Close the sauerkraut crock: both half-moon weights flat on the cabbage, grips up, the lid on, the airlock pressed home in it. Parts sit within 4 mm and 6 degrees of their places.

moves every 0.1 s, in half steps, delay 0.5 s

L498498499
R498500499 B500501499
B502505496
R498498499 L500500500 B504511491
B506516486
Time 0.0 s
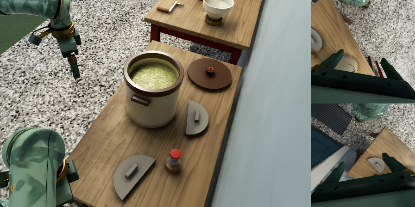C551 R454649296500600501456499590110e463601224 L434647405500600500454500589110e366606426

B507521482
B509526479
B511530475
B513535470
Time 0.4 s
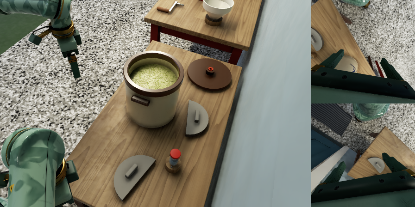C551 R454649297500600501456499590110e463601224 L435647406500600500455500589110e367606427

B515539466
B516543463
B517547460
B519551457
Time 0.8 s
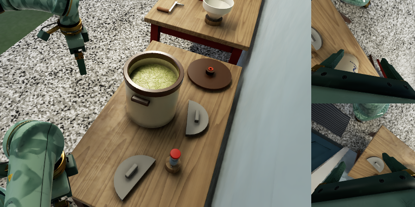C551 R453649301500600501462499592110e458601227 L440647411500600500460500592110e373606435

B521553455
B523557451
B523560449
B524562447
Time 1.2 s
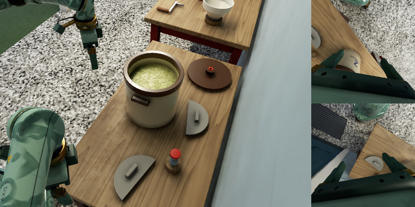C551 R452649308500600501472499596110e449601234 L451647418500600500471500596110e386606449

B525563445
B526565444
B526566443
B526566443
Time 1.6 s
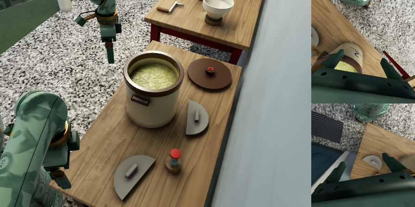C551 R451649319500600501488499599110e435601248 L469647428500600500487500599110e412606471

B527567443
B527568442
B527568442
B526566443
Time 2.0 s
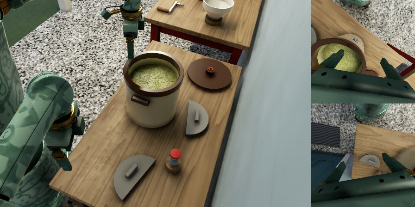C551 R452649329500600501504499600110e427601259 L487647435500600500502500600110e433606483

B525564445
B525563446
B525562446
B523559449
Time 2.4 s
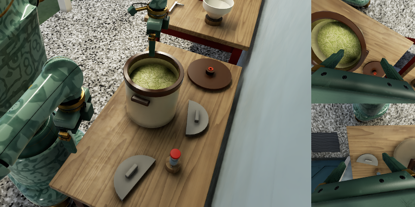C551 R456649341500600501521499598110e419601276 L508647438500600500520500598110e464606496

B522557452
B521554454
B519551457
B518548460
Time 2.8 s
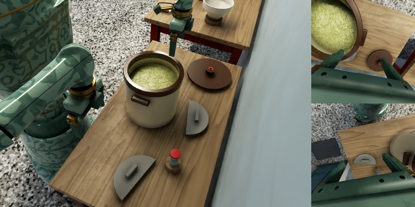C551 R461649351500600501538499593110e413601294 L530647438500600500536500593110e496606502

B516543463
B515539466
L497498500 B513535470
B511531474
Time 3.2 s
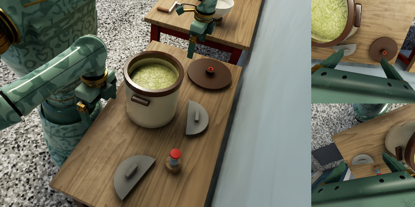C551 R468649360500600500552499585110e411601314 L550647435500600500551500586110e531606503

B509526478
B507521482
B506516487
B504511491
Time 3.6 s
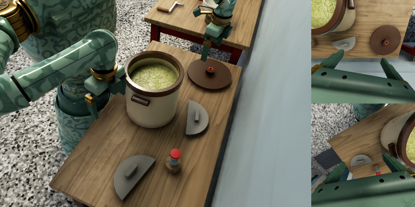C551 R473649365500600500561499579110e412601325 L562647431500600500560500580110e551606501

B502505495
hold
hold
hold
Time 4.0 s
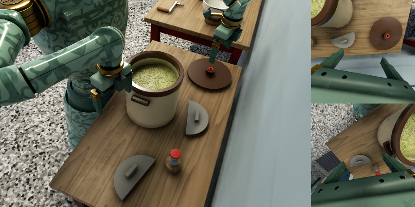C551 R476649368500600500565499576110e412601331 L568647429500600500564500577110e560606499

hold
E502502
E513518
E532542
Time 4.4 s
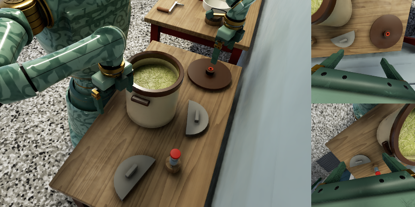C551 R476649368500600500566499575110e413601332 L570647428500600500565500576110e563606498

E546560
E545559
E530539
hold
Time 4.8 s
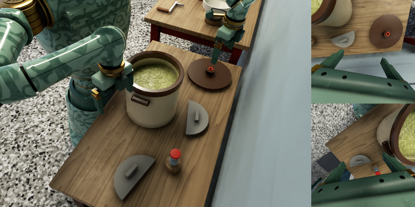C551 R476649368500600500566499575110e412601332 L570647428500600500565500576110e563606498

hold
hold
hold
hold
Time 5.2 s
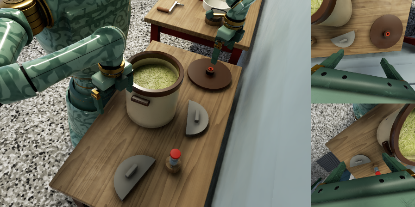C551 R476649368500600500566499575110e412601332 L570647428500600500565500576110e563606498

hold
R502512492500508500460 L496512493500504500460
R507528481500518500460 L490526485500512500460
R512546468500532500460 L484546472500522500460
R517558460500546500485 L479564461500532500500
R517564457499556498500 L476576453500544500500
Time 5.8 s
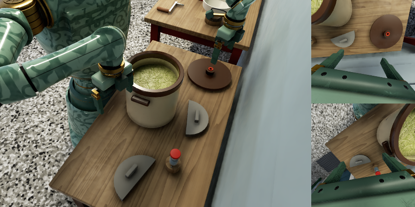C551 R476649368500600500566499575110e412601332 L570647428500600500565500576110e563606498

R517564457499560498500 L475582452499552498500
R515560458499562498500 L472582451497556499500
R515558461499562498500 L472584451498558501500
R515556461499562498500 L473584448500556500500
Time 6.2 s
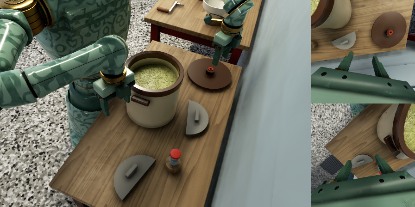C551 R478655364500600501576500565061e412604332 L568653424500600500572500570055e563610495

R517556460499560498500 L473582448499554498500
R517560460499560498500 L473578453497548499500
R518562459499560498500 L478570460497538499500
R519564456499558498500 L484552470499526498500
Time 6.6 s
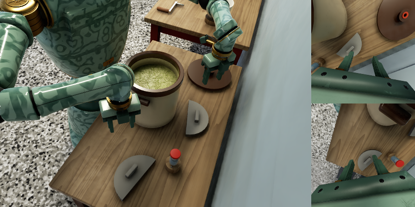C551 R482671353500600501598500519055e412615333 L562674412499600500595500533055e558627483

R517562457499552498500 L489532481499514498500
R514548467499538498500e513536513 L493516490499506498500
R510532479499522498500
R505516489499510498500
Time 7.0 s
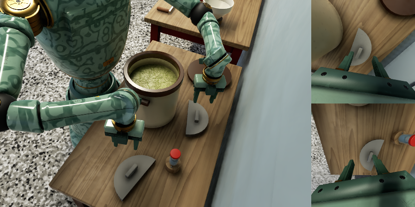C551 R485683346500600500598500478055e413621334 L557690403499600501600501498055e552636474

hold
hold
R500498500
R500498500 L500500500
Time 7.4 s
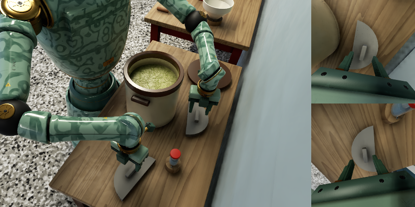C551 R488697336500600500581500441055e416631337 L554698398500600500599500485055e547640469

L501508502
L499518503
L498526501
L500528500
L498526501
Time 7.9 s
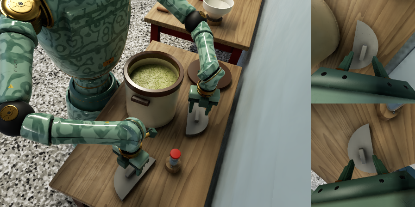C551 R489699335501600500579499439055e416631337 L554698398500600500599500485055e547640469

L498518501
L500508500
L500502500
hold
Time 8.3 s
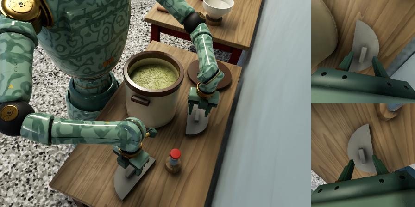C551 R489699335501600500579499439055e416631337 L554703398500600500599500485055e546642469

L498498501500500500460
L498498501500500500460
L500498500500500500460
hold
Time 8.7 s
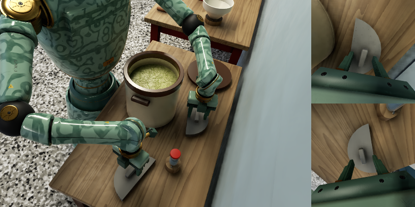C551 R489699335501600500579499439055e416631337 L554707398500600500599500485055e545643469

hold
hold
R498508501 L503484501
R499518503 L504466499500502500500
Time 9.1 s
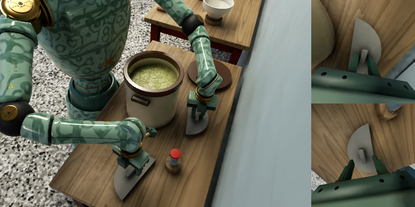C551 R489699335501600500579499439055e416631337 L554707398500600500599500485015e545644469

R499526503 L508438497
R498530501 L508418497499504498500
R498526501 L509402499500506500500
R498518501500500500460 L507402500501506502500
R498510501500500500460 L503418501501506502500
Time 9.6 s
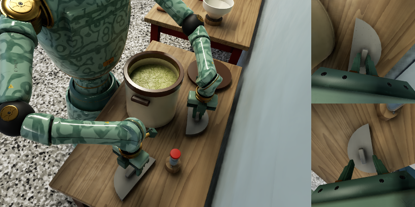C551 R489700335501600500579499439055e416632338 L554706398500600501599500485015e545643469

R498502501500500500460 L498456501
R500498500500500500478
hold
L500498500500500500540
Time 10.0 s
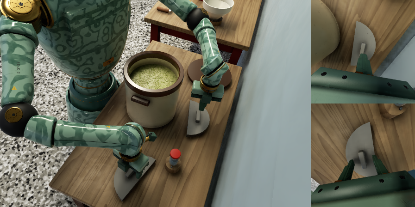C551 R489706335501600500579499439055e417635339 L556686397500600500598500481000e551633469

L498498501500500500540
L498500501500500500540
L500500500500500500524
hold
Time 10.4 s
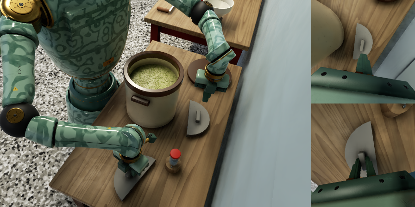C551 R489707335500600500579500439016e417635339 L556678397500600500598500479000e552630469

hold
hold
R498498501
L497500502500498500500
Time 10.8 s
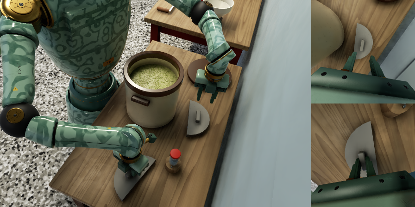C551 R489707335500600500579500439016e417635339 L556678397500600500598500479053e552630469

L495514503500496500500
L497536502
L498544501
L498538501
L498534501
L498534501
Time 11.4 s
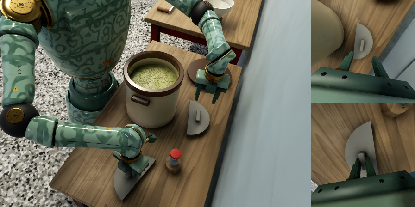C551 R489707335500600500579500439016e417635339 L556679397500600500598500480054e552630469

L498542501500498500500
L496554501500496500500
L494554502499496498500
L495546503499496498500
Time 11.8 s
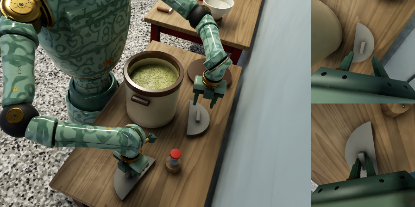C551 R489707335500600500579500439016e417635339 L556687397499600500598501481054e550634469

L497538502
L497528499
L498516501
hold
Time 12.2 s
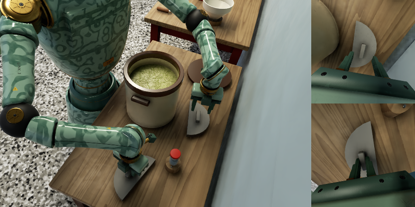C551 R489707335500600500579500439016e417635339 L555698397499600501599501483054e547640469

L501500502
L500500500500500500460
L500498500500500500460
L500498500500500500460
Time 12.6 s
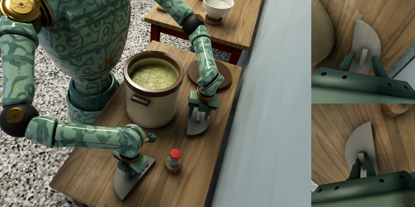C551 R489707335500600500579500439016e417635339 L555706398500600500599500484054e545643468

L499498503500500500481
hold
hold
hold
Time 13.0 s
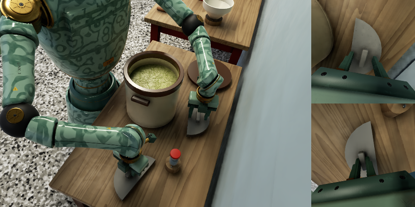C551 R489707335500600500579500439016e417635339 L555707398500600500599500484034e545643468

hold
L500482500
L502460499
L503428498498502501500
L502402499498504501500
L500388500499506498500
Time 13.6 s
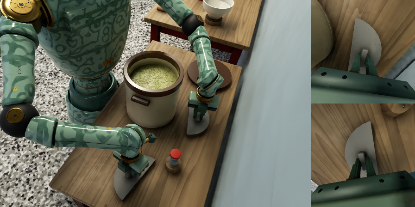C551 R489707335500600500579500439016e417635339 L555707398500600500599500484015e545643469

L498384501499508498500
L494382502500510500500
L488384503500510500500
L479386504500510500500
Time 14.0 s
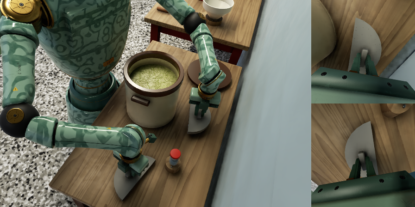C551 R489707335500600500579500439016e417635339 L555699398499600500599501484015e547640469

L471388507500510500500
L462394511500510500500
L453406512500508500500
L447434514500506500500
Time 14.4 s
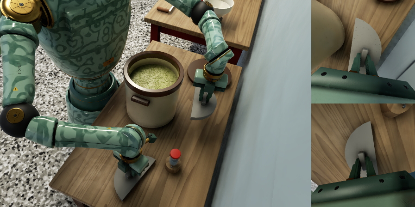C551 R489707335500600500579500439016e417635339 L555672398500600500597500477015e554624469

L443464516500506500500
L430482521498508501500e500492500
L415490524498508501500
L407494526500506500500
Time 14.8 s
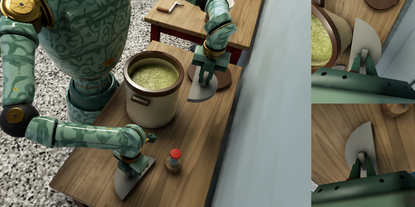C551 R489707335500600500579500439016e417635339 L548650400500600500595500470015e556609469

L407496526501506502500
L427494520
L452494515500502500500
L475496509500502500500
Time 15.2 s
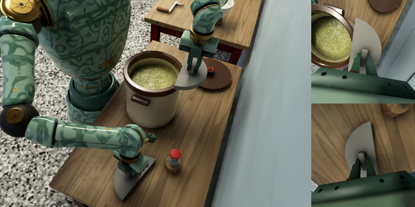C551 R489707335500600500579500439016e417635339 L536644403500600500594500466015e557606470

hold
hold
hold
hold
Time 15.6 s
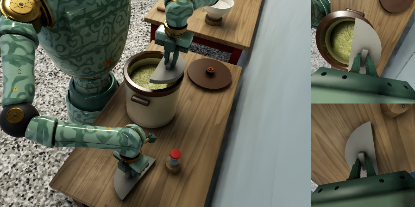C551 R489707335500600500579500439016e417635339 L518643408500600500593500462015e556603468

L498494501
hold
L498494501
L498494501
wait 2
L497512499
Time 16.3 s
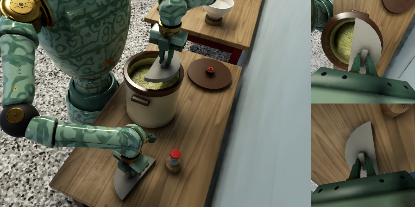C551 R489707335500600500579500439016e417635339 L515643409500600500592500462015e555602467

L497530499e499536498
L498544501e500548500
L498552501e499548503
L498552501
L498546501
L499534503
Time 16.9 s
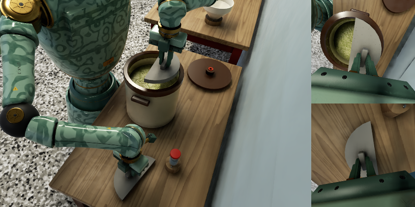C551 R489707335500600500579500439016e417635339 L515646408500600500592500462015e555603467

L499522503
L498508501
L498500501
hold
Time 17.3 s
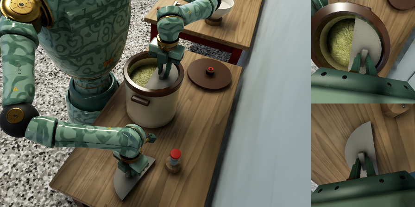C551 R489707335500600500579500439016e417635339 L515658408500600500592500461015e555614467

hold
L498500501500500500522
hold
hold
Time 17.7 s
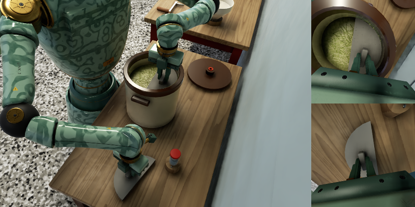C551 R489707335500600500579500439016e417635339 L515663408500600500592500462015e554619468

hold
R500490500 L499492503
R500474500 L499476503
R501444504 L500456500
R499418510 L498438501
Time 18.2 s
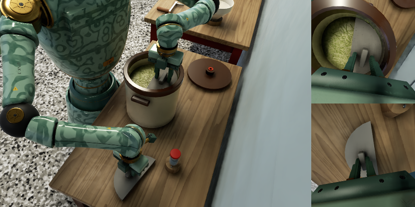C551 R489707335500600500579500439016e417635339 L515663408500600500592500462037e554619468

R499398517 L501438504500500500540
R501388526 L507454510500500500540e504468507
R502388535 L520474523500498500536e511488524
R503392541 L540490538e521498546
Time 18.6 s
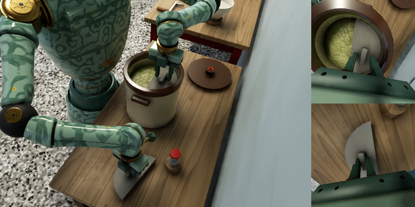C551 R489702336500600500579500439016e417633338 L515658408500600500592500461037e555614467

R505394547500498500500 L557498553e527504569
R506396552500496500500 L569500567e526508586
R506400559500494500500 L572502572500498500500e522512594
R505406564500492500500 L572512572e515518594
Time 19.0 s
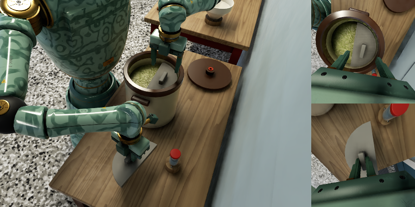C551 R489679341501600500579500439016e416622335 L517648411500600500593500462085e556607469

R506414570500490500500 L571524570502496499500e506524592
R507426579500490500500 L569538567
R507444587500490500500 L565548565502498499500
R509468588500490500500 L563556561500498500500
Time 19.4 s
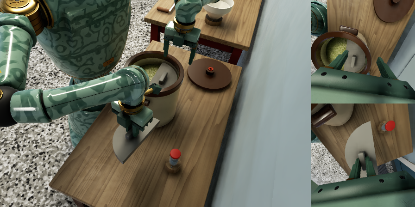C551 R490660350501600500581500441016e418614334 L529648422499600499593500462085e561608482

R509486593500492500500 L561560558500496500500
R509496603500490500500e569514528 L558564558
R509500607500488500500e574518535 L556566554
R510502609500490500500 L555568553499496498500
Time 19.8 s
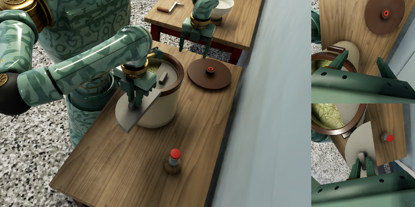C551 R492643366501600500585500447016e426605335 L545655437500600500593500464085e563613503

R511502606500492500500 L553570551
R510502601500492500500 L551572550
R508504584502494499500 L548572547500498500500
R505504557502496499500 L546568544
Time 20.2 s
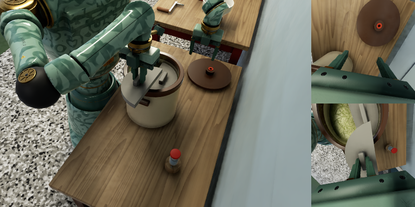C551 R494641391500600500589500454016e443605342 L560670451499600500594501466085e558623523

R501502531 L535556534
R501498512 L523538523501498497500
L513522513
hold
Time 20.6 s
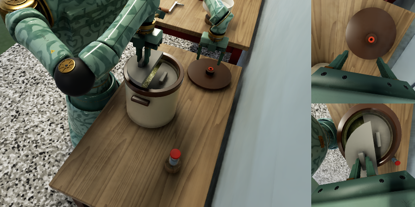C551 R496643411500600500591500459016e456606350 L570685462499600500595501468085e554626531

hold
hold
L498498501
R498504501 L498504501
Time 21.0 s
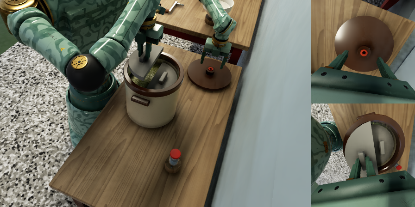C551 R497644417501600500592500460016e461607355 L578696468500600500595501469085e552629534

R498520501 L496516498
R498538501 L496528498
R498550501e496542501 L499536498
R497552502 L499536498
R497550502 L498528501
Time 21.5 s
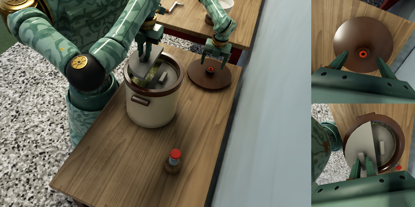C551 R497644417501600500592500460016e461607355 L578696469500600500595500469085e552629534

R498540501 L498516501500500500460
R500528500 L498506501500500500460
R497514499 L498500501500500500460
L498498501500500500460
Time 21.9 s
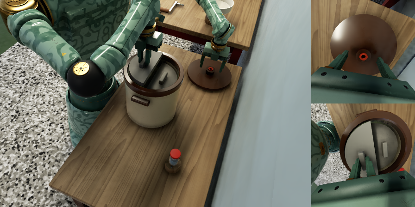C551 R497652417501600500592499460016e461613355 L578702468500600500595500469085e551632533

L498498501500500500490
R498500501 L498498501500500500490
L498498501500500500490
hold
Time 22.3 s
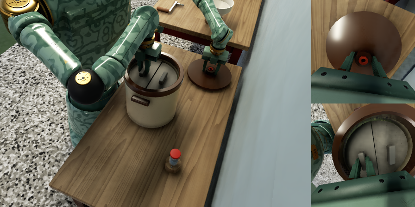C551 R497663417500600500592500460016e459620355 L578707468500600500595500469045e551634532

hold
R498500501500500500500
hold
hold
R500502500500500500522
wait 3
R498490501 L496490501
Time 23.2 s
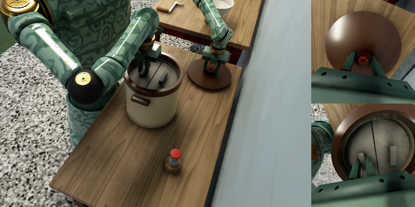C551 R497663417500600500592500460016e459620355 L578707468500600500595500469045e551634532

R498476501 L493476497
R498456501 L489450491
R496436501 L482418483
R497436495500500500537 L475402481
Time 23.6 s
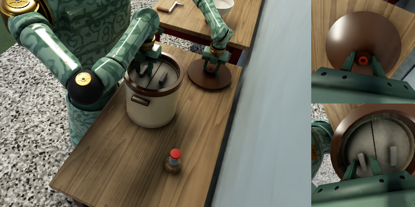C551 R497663417500600500592500460038e459620355 L578707468500600500595500469045e551634532

R502456489e499474496 L473386477
R510478469e489488488 L471384474
R521492442500498500500 L469388472
R530498422 L466392470
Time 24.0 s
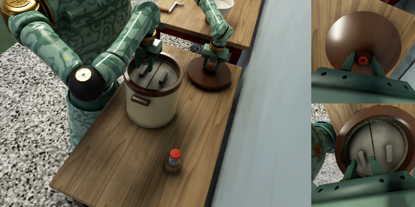C551 R497656417500600500592500460038e460617355 L576701467499600501595501469045e551632533

R534498410499498498500 L462392468
R535498404499498498500 L459396467
R538498402500498500500e471488478 L454400464
R539498404500496500500e478492486 L449408460
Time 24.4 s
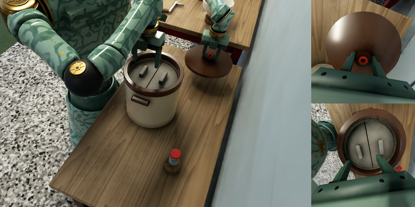C551 R499648412500600501592500460075e459610354 L570679462499600501595501470045e554625533

R534500407 L443418454
R533510413499498498500 L439436452
R530526419499498498500 L439460452
R530544427499498498500 L435478450
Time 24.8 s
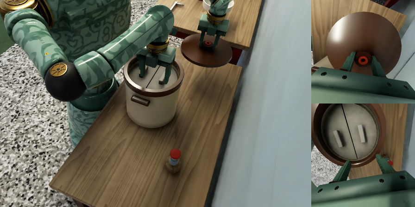C551 R507648391500600500593500462075e451606347 L561658456499600501595501470045e558617527

R530562429499498498500 L424486445e507494421
R528574433499496498500 L416488439e503496411
R524584438 L413490435e495488402
R522584447499498498500 L414490437e489480404
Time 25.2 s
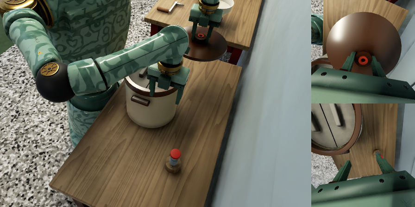C551 R516651369500600501593501464075e448605344 L547644444499600501595501470045e563607512

R520582455 L413490438
R515570466497498499500 L416488439
R510548479 L422488441
R505528489 L434490452
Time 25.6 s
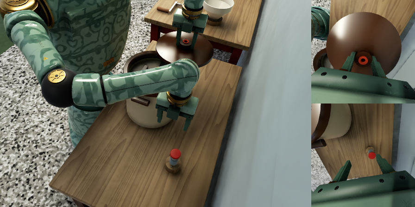C551 R522664355500600501594501466075e449610345 L532644433499600500595501470045e563607498

L454490468e475498449
R499500503499500498500 L473490482e484502470
R499498503 Le495498489
hold
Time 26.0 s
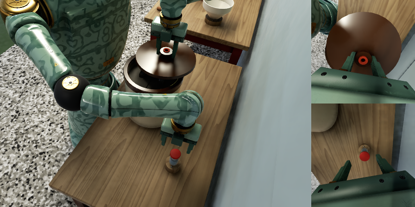C551 R526682345499600501595501467075e453619350 L512644417499600501595501470045e557602471

hold
L498488501
hold
hold
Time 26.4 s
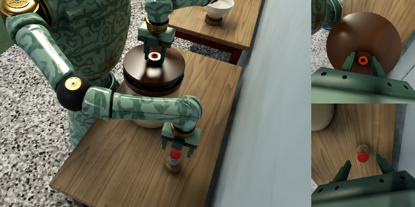C551 R526684345500600500595500467075e453620350 L505644412499600500595501469045e554603464

R498496504 L498490501
hold
hold
hold
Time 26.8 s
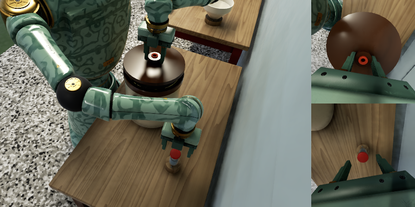C551 R526683344500600500595500467075e453620350 L505644412499600500595501469045e554602464

R497508499 L498502501503500501500
R496522501 L498514501505500504500
R497534502 L498518501
R498542501 L498516501
R498544501 L498512504
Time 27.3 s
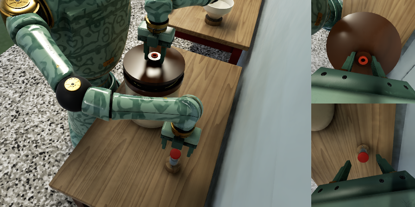C551 R526683345500600500595500467075e453620350 L505643412499600500595501469045e554602464

R498538501 L497508502
R500530500 L498502501
R501520502
R498508501
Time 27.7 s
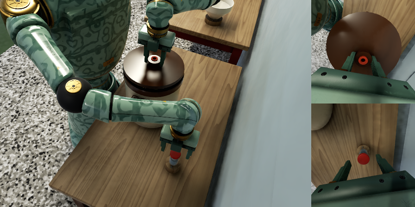C551 R526689345500600500595500467075e454624351 L505648412497600502595503469045e554607464

R498500501
hold
R498498501500500500460
R498498501500500500460
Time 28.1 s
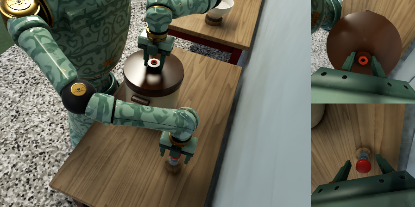C551 R526697345500600500595500467075e454627353 L505651412498600503595503469045e554608464

R498498501500500500460
R500498500500500500464
L498494501500500500500
hold
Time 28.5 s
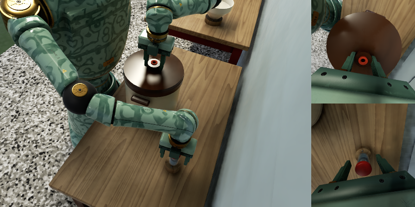C551 R525698345500600500595500467075e455628354 L505651412498600503595503470045e554608464

R498498501
hold
hold
hold
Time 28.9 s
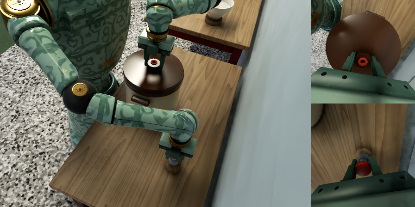C551 R526698345500600500595500467035e455628354 L505651412498600503595503469044e554608464

hold
hold
hold
L497500499500500500524
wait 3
R501496502 L499496503
R499482503 L499484503
R498462504 L500468500
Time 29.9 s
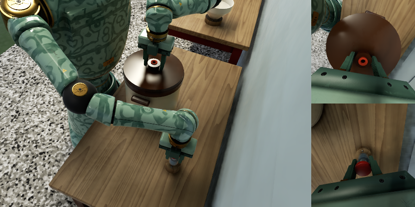C551 R525698345500600500595500467035e455628354 L505651412498600503595503469068e554608464

R494436513e484476480 L498452501
R491416526 L502446503
R487402535 L517464508
R486398543 L537486516
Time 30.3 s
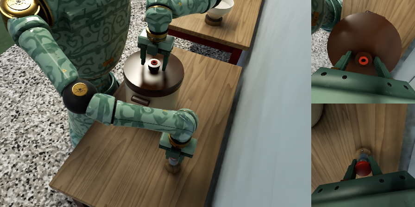C551 R525697345500600500595500467035e454627353 L505650412498600503595503469068e554607464

R485400549 L564500524499500498500
R482402553 L586506531e530522569
R483404557 L596506535499500498500e528530575
R482404560 L599506537499500498500
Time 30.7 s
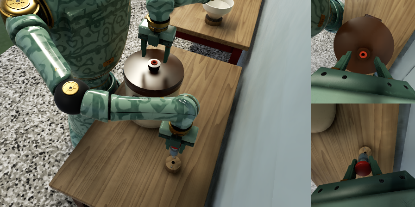C551 R524680349501600500595499467035e451619348 L507640413498600503595503469068e554599465

R481408561 L601508536499500498500
R480410567e507456507 L601506536499500498500
R477414571 L593506534498500497500
R478418575 L583506531
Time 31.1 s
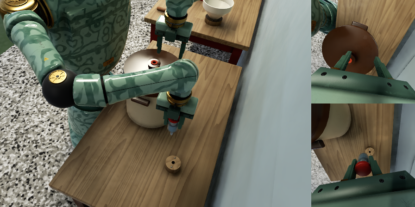C551 R521661359501600500595499468035e449611345 L522641418498600502595502469068e559601475

R477428580 L563504523
R475440584500500500500 L542502515
R473462586 L520500508
R475486584
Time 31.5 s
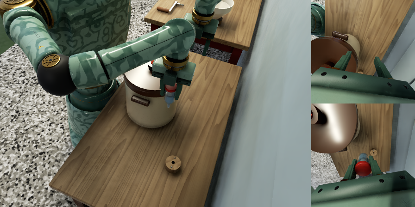C551 R517638375501600500595499467035e450597346 L546643427499600500595501469068e563607494

R476502586e535516527
R476508586
R479508569
R485506546
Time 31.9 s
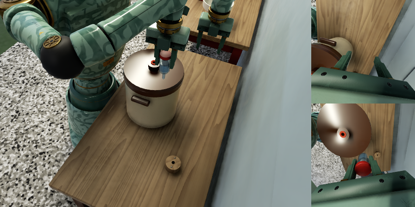C551 R511626393501600500595499467035e454590351 L557643431499600500595501469068e563608500

R493504522 L499498498
hold
hold
R498498501
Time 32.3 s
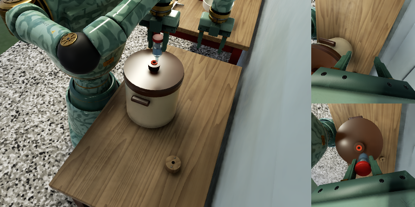C551 R507627409501600500595499468035e460592355 L557644431500600500595500469068e563608500

hold
hold
hold
L500500500
hold
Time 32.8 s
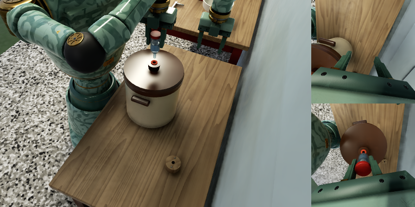C551 R506627414501600501595500468035e463593358 L557643431500600500595500469068e563608499

hold
L498500501
hold
R499504498
R501516497503500501500
R501524497
R499524498503500501500
R498524501
R498524501
R498524501
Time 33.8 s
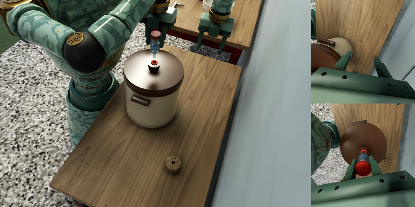C551 R506628413500600501595500468035e462595357 L557644431500600500595500469068e563608499

R498524501
R500518500
hold
hold
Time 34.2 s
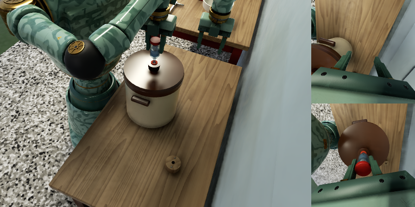C551 R506634413500600503595501467035e462599356 L557644431500600500595500469068e563608499

hold
R498508501
R498514501
R500520500e500522500
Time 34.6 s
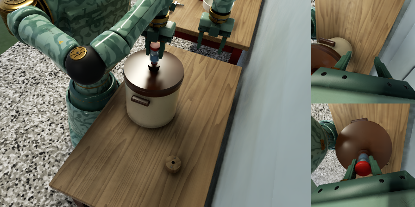C551 R506638413500600503595501467035e462601356 L557644431500600500595500469068e563608499

R498524501 Le499508498
hold
hold
hold
hold
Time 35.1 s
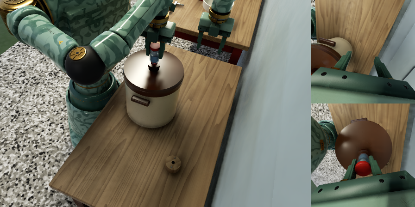C551 R506639413500600503595501467035e462602356 L557644431500600500595500469068e563608499

R498518501
R498510501
R498502501
R498496501
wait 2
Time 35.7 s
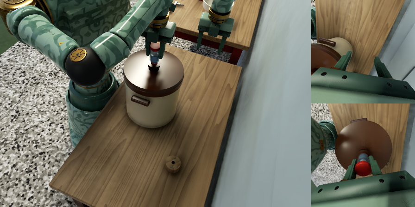C551 R506639413500600503595501467035e462603356 L556644431500600500595500469068e563610499

R498494501500500500531
hold
hold
R498500501
R498492501
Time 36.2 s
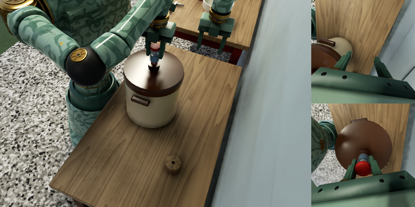C551 R506639413500600503595501467035e462602356 L557644431500600500595500469068e563609499

R498476501
R498456501
R498442501
R499446491
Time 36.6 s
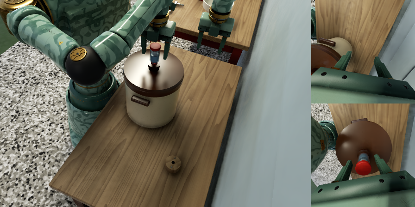C551 R506638413500600503595501467066e462602356 L557644431500600500595500469068e563609499

R493468476
R487488448497500499500
R481498421e451500456
R478500406e439506449
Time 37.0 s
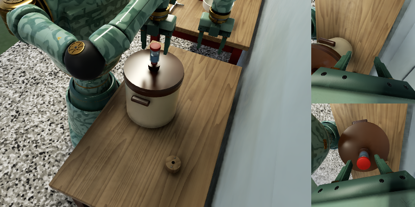C551 R506631413500600503595501467066e462598357 L557644431500600500595500469068e563609499

R475500399
R475498399498500501500
R477498405
R481500421
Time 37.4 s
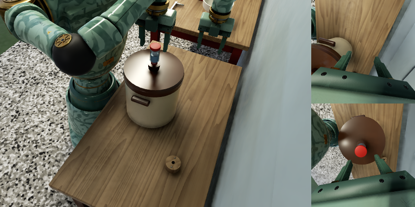C551 R504625405500600502595500468066e458592354 L557644431500600500595500469068e563609499

R487498444
R493498468
R497498488
hold
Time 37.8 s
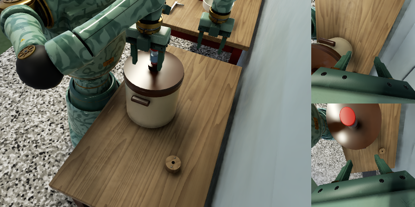C551 R499625382501600501595500468066e443592343 L557644431500600500595500469068e563610499

hold
hold
hold
hold
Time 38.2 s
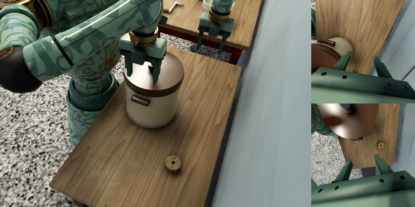C551 R497625371500600501595500468066e434590339 L557644431500600500595500469068e563610499

R501500502
hold
hold
R498500501
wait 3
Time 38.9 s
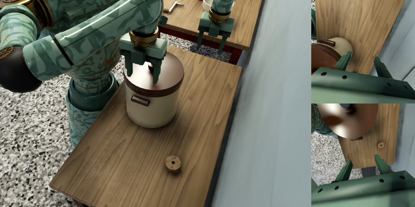C551 R497625371500600501595500468066e434590339 L557644431500600500595500469068e563609499

hold
hold
hold
hold
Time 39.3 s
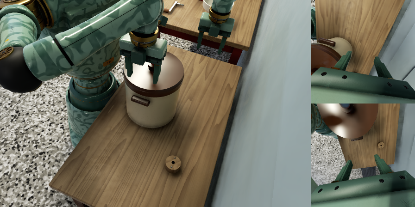C551 R497625371500600501595500468066e434590339 L557644431500600500595500469068e563609499

hold
hold
hold
hold
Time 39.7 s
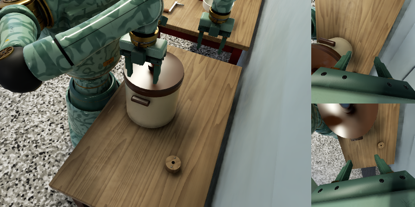C551 R497625371500600501595500468066e434590339 L557644431500600500595500469068e563609499

done
